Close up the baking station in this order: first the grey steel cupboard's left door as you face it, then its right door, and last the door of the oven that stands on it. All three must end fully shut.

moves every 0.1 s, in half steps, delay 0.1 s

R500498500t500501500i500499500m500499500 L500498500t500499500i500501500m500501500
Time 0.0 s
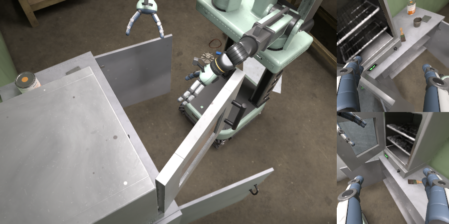C561 R478745481493550414401490502126t500425646i512574647m488574647e504723543 L520746411433573489519531593126t500575645i512426647m488426647e575711435

R497502503503500503500t500512500i500488500m500488500 L500478500501496498500t500488500i500512500m500512500
R495506509510498507500 L497448501502492494500i500512500m500512500
R489512515517496514500t500511499i500489499m500489499 L503412499504486493500t500489500i500511500m500511500
R485516521523492520500t500507499i500490499m500490499 L511382491507482492500t500493499i500511499m500511499
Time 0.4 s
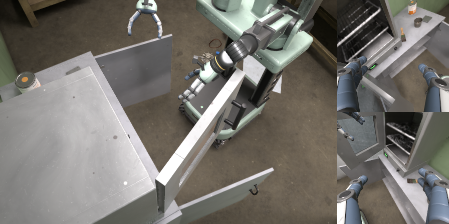C561 R477746482492552415401488502109t500436646i512562647m488562647e504723543 L520742411434574488517530594110t500564646i512437647m488437647e575709436

R484520524528492524500t500506500i500489500m500489500 L529370480509478492500t500494500i500511500m500511500
R484522524532490525500t500506500i500488500m500488500 L546366466511478493500t500494500i500511500m500511500
R481522526532490525500t500506500i500488500m500488500 L562374455512476495500t500494500i500512500m500512500
R481522526532488525500t500507500i500488500m500488500 L576384446511476497500t500493500i500512500m500512500
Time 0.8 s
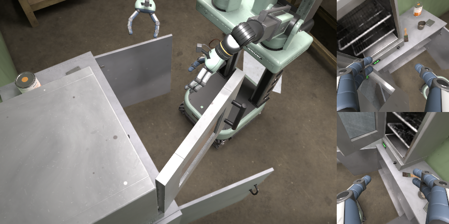C561 R475750486489563423403476494089t500444646i512550647m488550647e503720542 L525722407439578484507525596091t500557646i512449647m488449647e574691434

R481524528532488525500t500508500i500488500m500488500 L589400438513476500500t500492500i500512500m500512500
R482526530532488525500t500509500i500488500m500488500 L599414431513476500500t500491500i500512500m500512500
R482526530530486526500t500509500i500488500m500488500 L608434423515476500500t500491500i500512500m500512500
R482526532528486525500t500509500i500488500m500488500 L614456418514476502500t500491500i500512500m500512500
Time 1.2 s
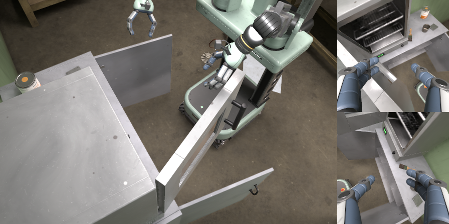C561 R472754491485574434408465483066t500453646i512536647m488536647e502718541 L539707397442579482494519598067t500548646i512464647m488464647e583675426

R482528532527484527500t500509500i500488500m500488500 L616482417514476502500t500491500i500512500m500512500
R481528534525484527500t500511500i500488500m500488500 L616508417512476502500t500489500i500512500m500512500
R484526533523484526500t500512500i500488500m500488500 L611540421510476501500t500488500i500512500m500512500
R484526533521484526500t500512500i500495500m500495500 L602566427508478502500t500488500i500505500m500505500
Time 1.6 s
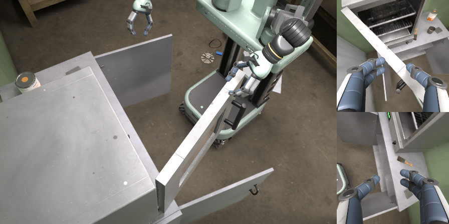C561 R469759496479580444416456469041t500464646i512522647m488522647e503719540 L557704384443580480481511598042t500536646i512477647m488477647e597670415

R484524531520486523500t500512500i500495500m500495500 L594590435508480502500t500487500i500505500m500505500
R485522529518486522500t500513500 L583606442506482502500t500487500i500503500m500503500
R485520527519486521500t500503499i500496499m500496499 L573616447506482502500t500497499i500504499m500504499
R485520527517486520500t500510496i500490497m500490497 L567624452504482501500t500490496i500510497m500510497
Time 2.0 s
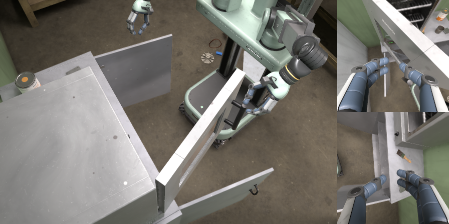C561 R466763501472582450425449457020t500479646i512516647m488516647e504721541 L572718373444580478471506595020t500521646i512483647m488483647e609681408

R486520525517488520500t500504499i500497499m500497499 L562628457502484501500t500496499i500503499m500503499
R486520525515488517500t500510497i500495498m500495498 L556632461502484501500t500490497i500505498m500505498
R488518524515488517500t500500502i500505502m500505502 L553634464501486503500t500500502i500496502m500496502
R486518523515488517500 L551634466503486503500
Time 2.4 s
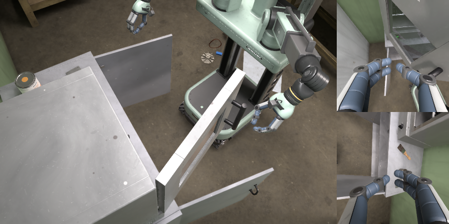C561 R464766505467583456434446447007t500486643i512510645m488510645e505723542 L582739366446580474462504592008t500514643i512489645m488489645e617698404

R486518523515488517500 L548636467503486503500
R486518523516488516500 L546636466502486501500i500498500m500498500
R486516523516488516500i500501500m500501500 L544636468502486501500
R487516521515488513500 L543638469502486501500
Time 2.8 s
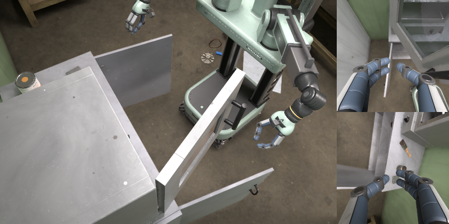C561 R461769509462584461443445439014t500484645i512515647m488515647e506726543 L589761360446579471455502589014t500516645i512485647m488485647e624717402

R487516521515490513500 L543638469503488503500
R487518521515490513500 L542638471503488503500
R487516521515490513500 L542638471503488503500
R487516521515490513500 L541640471504488501500
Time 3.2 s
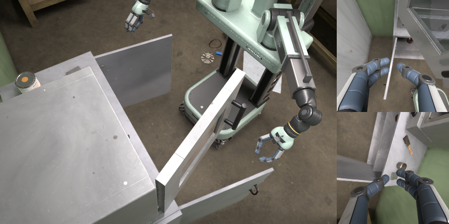C561 R459772512458584465451447431015t500484645i512516647m488516647e507728543 L596783355447579469449500586015t500516646i512485646m488485646e629736399

R485516521515490513500 L541640471504488501500
R485518521515488511500 L541640471504488501500
R485518521513488511500 L540640473503488503500
R485516521513490511500 L540640473503488503500
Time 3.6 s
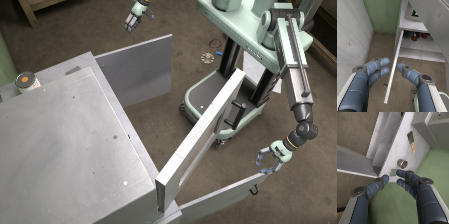C561 R457775516455584469459450424015t500484645i512516647m488516647e507730544 L603806350448579467444497583015t500516646i512485646m488485646e634754396

R485516521513490511500 L540640473505490504500
R485516521513490511500 L538640472506490502500
R485518521514490509500 L538640472506490502500
R485516521514490509500 L538638472506490502500
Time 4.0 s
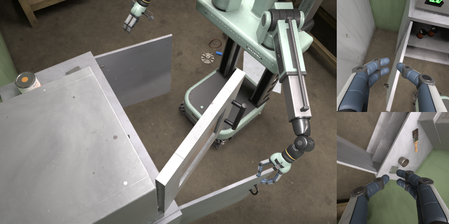C561 R455778519452583473466453418015t500484645i512516647m488516647e507733545 L609828346448579467439494579015t500516646i512485646m488485646e639773391

R486514519514490509500 L536628473506490502500
R487512515512492508500 L532610477506490502500
R490510512 L522578484
L513544492
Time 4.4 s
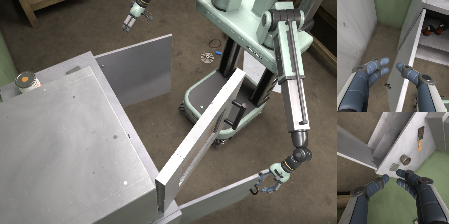C561 R453780522449583476473458413015t500484645i512516647m488516647e506735546 L615849341449579466435490576015t500516646i512485646m488485646e644791386

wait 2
L499500502500500500500
L497498501
L497500501
R500508500e500510500 L498508499e500510500
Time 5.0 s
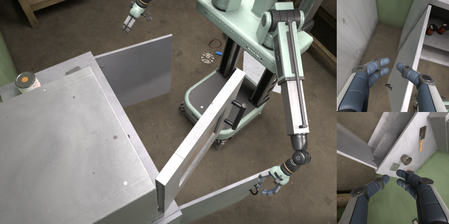C561 R452781522449583477473459413015t500484645i512516647m488516647e506736546 L616853341449579466435490575015t500516646i512485646m488485646e645796385

R500526500e500526500 L500524500e500526500
R500546500e500544500 L500544500e501544498
R497556501e500554500 L500554500e500556500
R497558501e500558500 L500558500e500558500
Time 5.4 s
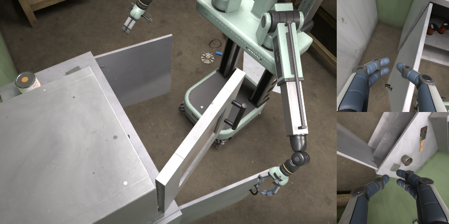C561 R452784522449583477473459413015t500484645i512516647m488516647e506739546 L616856341449579466435490575015t500516646i512485646m488485646e645799385

R497550501e500552500 L500550500e500552500
R500552500e500554500 L499552502e500554500
R500556500e500558500 L499554502e500558500
R500554500e500556500 L499552502e500556500
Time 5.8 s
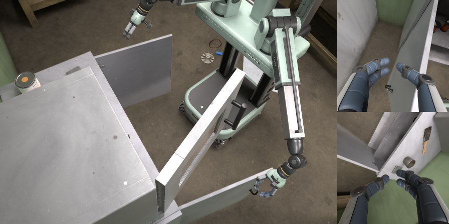C561 R452793522449583477473459413015t500484645i512516647m488516647e506747546 L616865341449579466435490575015t500516646i512485646m488485646e645808385

R500540500e500544500 L498538499e500542500
hold
hold
L500500500
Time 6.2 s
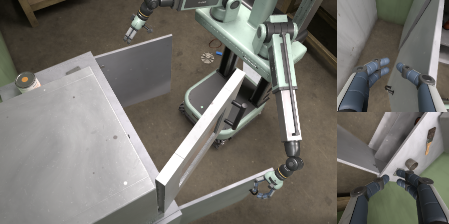C561 R452801522449583477473459413015t500484645i512516647m488516647e506755546 L616872341449579466435490575015t500516646i512485646m488485646e645815385

hold
hold
R493510510504496501500 L496502520504498501500
R487520521509490505500 L490504539506496502500
R482528532511488505500 L481504561508494500500
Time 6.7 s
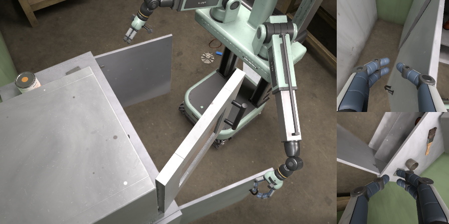C561 R452801523449583477474460412015t500484645i512516647m488516647e506756546 L615873342449579467434489575015t500516646i512485646m488485646e645816385

R478532537513486506500 L474504576508494500500
R477536539513486506500 L465504592509494499500
R477536541515484507500 L459502603509494499500t500501500
R478538543515484507500 L450500612509494499500
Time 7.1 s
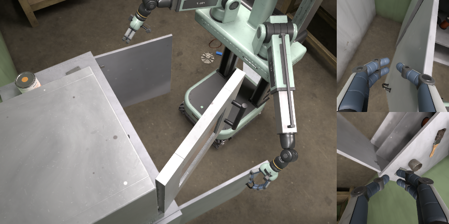C561 R448807529448582479483465408015t500484645i512516647m488516647e504759549 L611873354450581469432486572014t500516645i512485646m488485646e641815395

R479540546515484507500 L443500616506494500500
R481542548513484506500 L434500618506494500500
R481544548513482504500 L427502618504494499500
R482544551513482504500 L420500613505494497500
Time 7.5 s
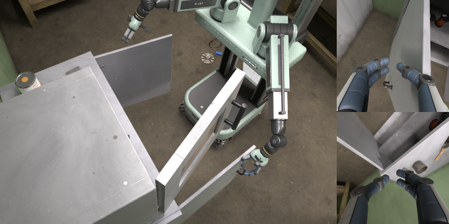C561 R445813536447582480492472404015t500484645i512516647m488516647e502764554 L602874372451582470429483569015t500517645i512485646m488485646e634814411

R484544552513482504500 L413500611
R488546553511484504500 L406500605503496499500
R490546553510484503500 L399500600501496498500
R491548556510484503500 L393500594
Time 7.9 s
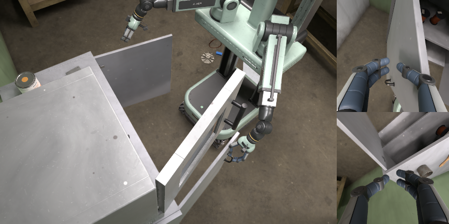C561 R443821544447582480502478402015t500484645i512516647m488516647e500770560 L588874390453583470427483566015t500517645i512485646m488485646e622812428

R493548556510484503500 L386500588
R495548555510484503500 L380500582498498499500
R499546556508484502500 L375500576
R503546558508484502500 L372498569497498501500
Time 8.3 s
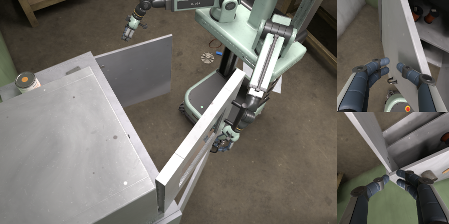C561 R442829553447583480512483402015t500484645i512516647m488516647e499776567 L570874404455584469426484565015t500517645i512485646m488485646e609811442

R505548558506484502500 L367498563496498501500
R509548557506484502500 L363498556495498503500
R511548558504484501500 L361498549495498503500
R516546557504484501500 L358498539495498503500
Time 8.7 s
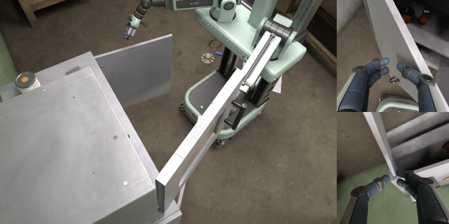C561 R443836562448583477521486403015t500484645i512516647m488516647e499782575 L549874414455583466425486565015t500517645i512485646m488485646e592812451

R518546556503484499500 L356498530493498502500
R522546557503484499500 L355498522492498504500
R526548558503484499500 L355500513492498504500
R530548558503486499500 L358500506492498504500
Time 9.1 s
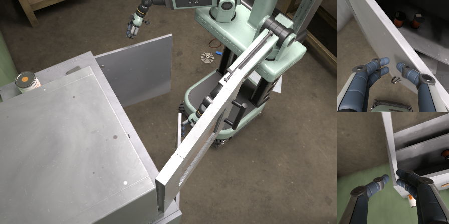C561 R446844571451583474529488405015t500484645i512516647m488516647e500788583 L527874419455581463424488564015t500517645i512485646m488485646e574813456

R533548556501486498500 L360500498492500504500
R535546555499486497500 L368500492492500504500
R536546553499486497500 L374498486492500504500
R538546552499486496500 L385498481
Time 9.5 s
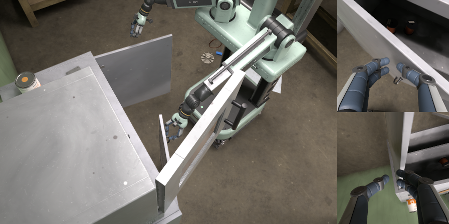C561 R451852580454583470537487408015t500484645i512516647m488516647e503793592 L505874418454579459424489564015t500517645i512485646m488485646e554816456

R541548551497486495500 L394498477495500503500
R542548547497486495500 L405500475495500503500
R544548545495486494500 L415498476493500502500
R544548539495486494500 L426498475
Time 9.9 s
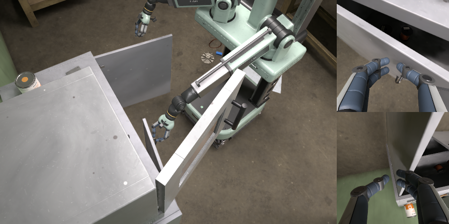C561 R457860588458584465543485411015t500484645i512516647m488516647e505799600 L488874415453577457424490565015t500517645i512485646m488485646e538818453

R546548535494488492500 L436498476495500503500
R545548531494488492500 L445500476495502503500
R546546527494488492500 L454500479
R545544523494488492500 L462498480496502501500
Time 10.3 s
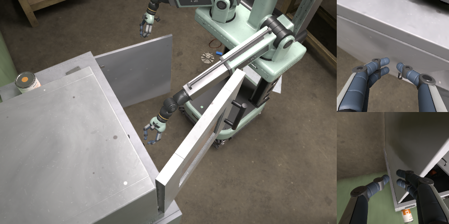C561 R465868594464584460549480415015t500484645i512516647m488516647e508806608 L477874411452575455425491565015t500517645i512485646m488485646e528819450

R540540519494490492500 L472498483
R530528511496492492500 L483498488
hold
hold
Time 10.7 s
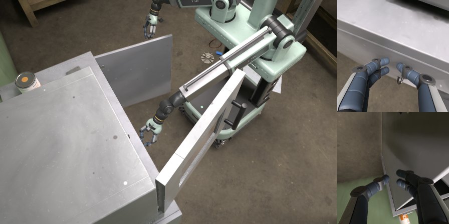C561 R471874596469584455553476418015t500484645i512516647m488516647e510811613 L473874409452575454425492566015t500516645i512485646m488485646e523820448

hold
R500500500
hold
R503500490499498497500 L513500498498500499500
R512498474497496495500 L542504499
R521498452496492492500 L573508500499502497500
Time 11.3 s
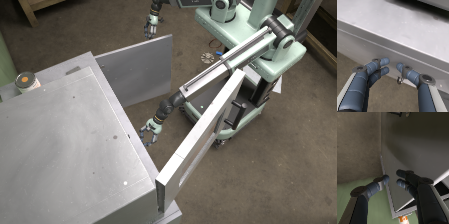C561 R471874596471584455553475419015t500484645i512516647m488516647e509812613 L473874409452574454425493566015t500517645i512485646m488485646e523820448

R529498434495488488500 L600512502501504496500
R533498414494486486500 L615512502501504496500
R534498398494484486500 L623514501501504496500
R535498383494484486500 L627512502499504496500
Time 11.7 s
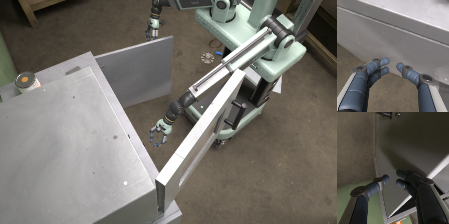C561 R476874585479585451556469423014t500484645i512516647m488514646e509811608 L489876409452575454426494567015t500517645i512485646m488485646e535820449

R532496372496484486500 L630512501499504496500
R527496366497486489500 L632510500499504496500
R520498364497486491500 L633508496501506498500
R513500364497488495500 L634508494501506498500
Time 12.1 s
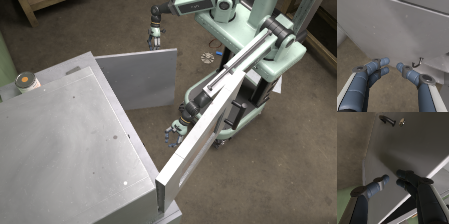C561 R481874565489585448560464429014t500484645i512516647m488515647e509811594 L509878409453576455428496569015t500517645i512485646m488485646e554821450

R507500364498490499500 L633504491500506500500
R501500362499494504500 L629502488500506500500
R496500360500496508500 L625496483500506500500
R489498362499496510500 L619492474502508501500
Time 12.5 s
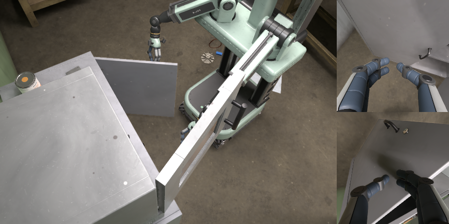C561 R482875543493585447563463432014t500484645i512516647m488515647e508811578 L530879408451576457430495572015t500517645i512485646m488485646e573820449

R482498362500498515500 L613486468502508501500
R474498364501500517500 L605480460504508501500
R465498365500500519500 L597472453506510500500
R455498369502502521500 L586464445506510500500
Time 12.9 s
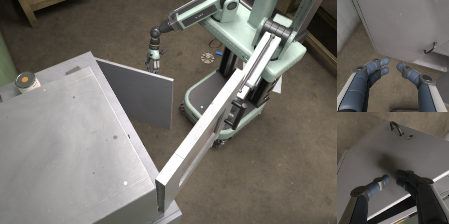C561 R479875521487584448567469432014t500484645i512516647m488515647e508811561 L548877402449576461433494574015t500517645i512485646m488485646e590818445

R448498371502502521500 L575454440508512500500
R441498375502504521500 L563446438508512500500
R435498379500504519500 L554438435510512501500
R429496386500504519500 L544428434511512499500
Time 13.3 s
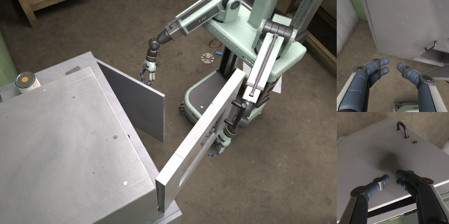C561 R470875501477583449569477431014t500484645i512516647m488515647e505813543 L560870393446578467438490578015t500517645i512485646m488485646e601813435

R428498396500504519500 L533420435511512499500
R427498406500504519500 L524412438511514499500
R428498415501504517500 L516406442510514501500
R431498426502504515500 L509402446510514501500
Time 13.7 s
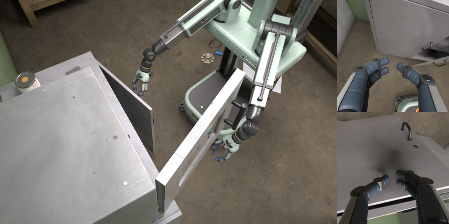C561 R458875485467581451569485429015t500484645i512516647m488515647e498815528 L565858383444580476444485581015t500517645i512485646m488485646e606803422

R434498435502504515500 L501398450510514501500
R440498445502504513500 L497394455510514501500
R445498454500504513500 L491392462512514502500
R451498462501502511500 L487390469512512502500
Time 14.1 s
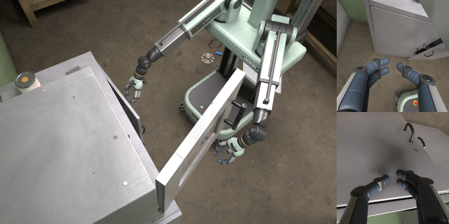C561 R447875474460579452569491428015t500484645i512516647m488515647e492817517 L566842375443580485451480585015t500517645i512485646m488485646e607790410

R458498468501502511500 L482390476512512502500
R464498474501502509500 L482394484510512501500
R472498481502502507500 L482402492508510500500
R481498488 L484424497506508500500
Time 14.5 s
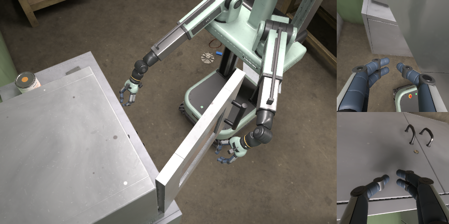C561 R441874469456577453568495427015t500484645i512516647m488515647e487818511 L563825372441581494456475586015t500517645i512485646m488485646e606776400

R490498493501502504500 L489452501
hold
hold
R498498499500500500500
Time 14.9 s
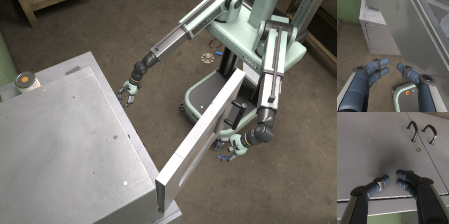C561 R439874468454576454568497426015t500484645i512516647m488515646e486819509 L562817372442581497459473587015t500517645i512485646m488485646e604768397

hold
hold
R512498508 L485496514499502502500
R527498515502500501500 L468494530499504502500
R539498523 L446494546497504501500
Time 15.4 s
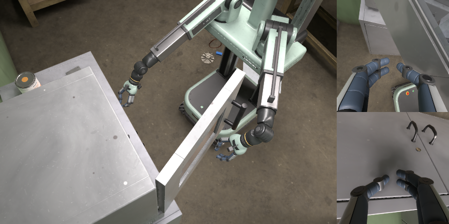C561 R440874468454576454568497427015t500484645i512516647m488515647e486818509 L561817373441581498459473587015t500517645i512485646m488485646e604768398

R545496524t500494500i500506500m500506500 L432494556493504502500
R543494524502502501500t500482500i500518500m500518500 L416496568491504501500
R540494521503502499500t500471500i500529500m500529500 L401496576489504501500
R536494520504502499500t500464500i500536500m500536500 L389498579487502502500
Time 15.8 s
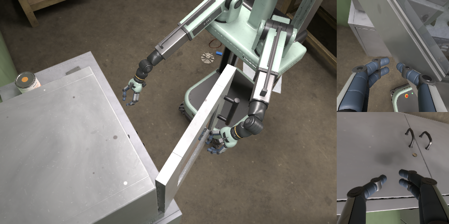C561 R446874472453576455568498426035t500473646i512525647m488525647e493818512 L550816381440580497461475589015t500516645i512485646m488485646e596768405

R534496517t500462500i500539500m500539500 L381498574485502502500
R533496516t500468499i500532499m500532499 L374498567484500503500
R531496516503500499500t500481499 L370498560484500503500
R528496517i500509499m500509499 L367498549484500503500
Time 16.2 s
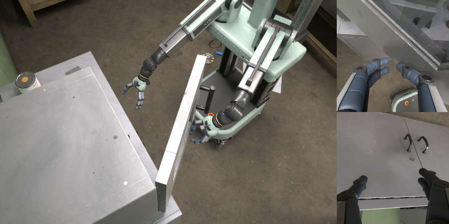C561 R452873475453577457567499426121t500430646i512569648m488569647e498816514 L531816393440579491462482591014t500516645i512485646m488485646e582768418

R526494517503502499500t500497500 L363498541484500503500
R525494514503502499500i500501500 L363498530484500503500
R525494514 L361498521484500503500
R523496514 L364498512486500504500
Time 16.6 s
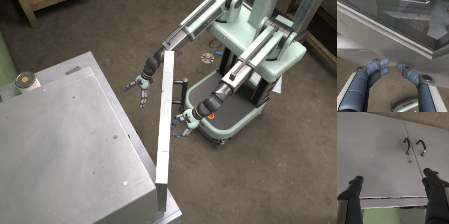C561 R456873477454578458566500425126t500425646i512574647m488574647e502815516 L509816399439577484462489592014t500516645i512485646m488485646e565769427

R523496514503500499500 L371498504486500504500
R524494512 L380498496489500503500
R524494512 L390498491489498503500
R522494511 L399496487489498503500
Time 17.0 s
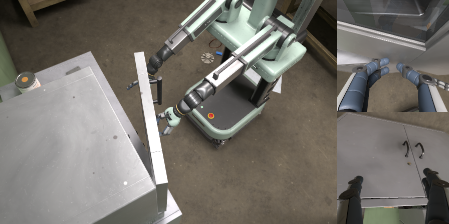C561 R460872479454579459566500425126t500425646i512574647m488574647e506814518 L489816399438575479463495593015t500517645i512485646m488485646e547770429

R521494513503502499500 L410498486491498503500
R519494512 L421498484491500503500
R519494512 L430498482493500502500
R519494512 L441498481493500502500
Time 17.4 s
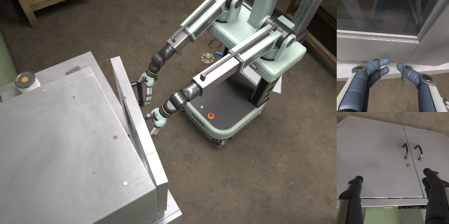C561 R463872481454579460566501425126t500425646i512574647m488574647e509813519 L474816397437573474462500592015t500517645i512485646m488485646e534771429

R517496512 L448498484
R517496512501500498500 L459498485496498501500
R516496509 L468498488496498501500
L480498492
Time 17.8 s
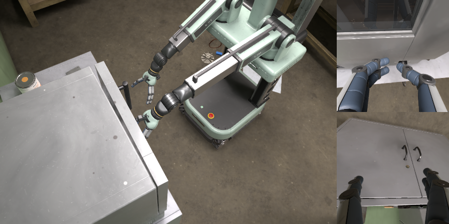C561 R466871483454580461566500425126t500425646i512574647m488574647e512812521 L466816394437572472462502592015t500517645i512485646m488485646e525772427

R507496504
hold
hold
hold
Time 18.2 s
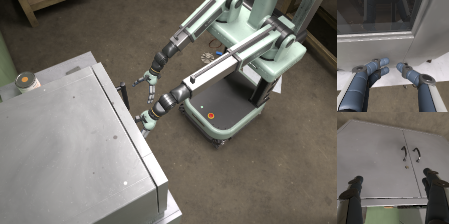C561 R467871484455580461566500425126t500425646i512574647m488574647e513812522 L464816393436571471461503592015t500517645i512485646m488485646e523772426

hold
hold
hold
R500496500
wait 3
L523494514
L546492527501500498500t500506500i500494500m500493500
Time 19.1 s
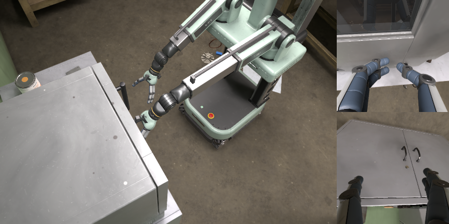C561 R467871484455580461566500425126t500425646i512574647m488574647e513811522 L464816393436571471461503592015t500517645i512485646m488485646e523772426

L577488543t500518500i500482500m500481500
L595486553499500496500t500529500i500471500m500474501
L605486558499500496500t500536500i500463500m500466501
L605486558502500494500t500538500i500463500m500463500
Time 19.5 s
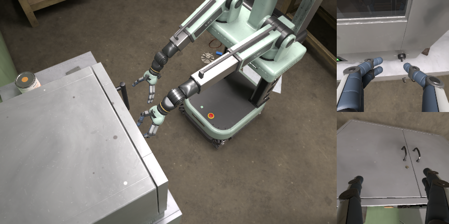C561 R467871484455580461566500425126t500425646i512574647m488574647e513811522 L476814400437572471461504592056t500538646i512465647m488465647e532771432

L593486552t500530500i500467499m500466499
L577488543501498496500t500517500
L550492528
Lt500505499
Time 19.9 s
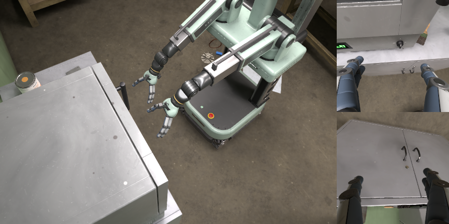C561 R467871484455580461566500425126t500425646i512574647m488574647e513811522 L490813408439574471461504592126t500572646i512427646m488428647e546768440

Lt500503499
hold
hold
hold
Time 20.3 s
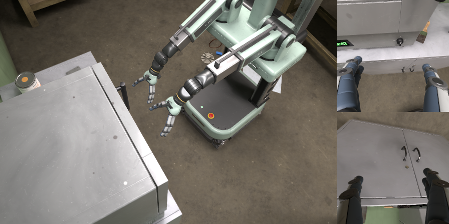C561 R467871484455580461566500425126t500425646i512574647m488574647e513811522 L492812409440574470460504592126t500575646i512426646m488426647e549768442

hold
hold
hold
hold
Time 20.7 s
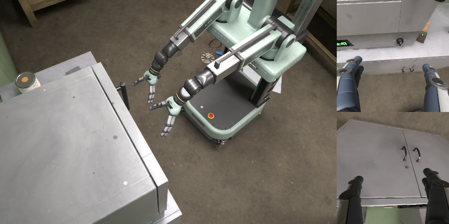C561 R467871484455580461566500425126t500425646i512574647m488574647e513811522 L492812409440574470460504592126t500575646i512426646m488426647e549768442

hold
hold
hold
hold
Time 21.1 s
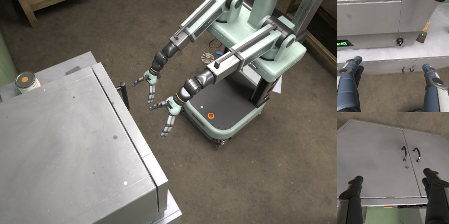C561 R467871484455580461566500425126t500425646i512574647m488574647e513811522 L492812409440574470460504592126t500575646i512426646m488426647e549768442

done
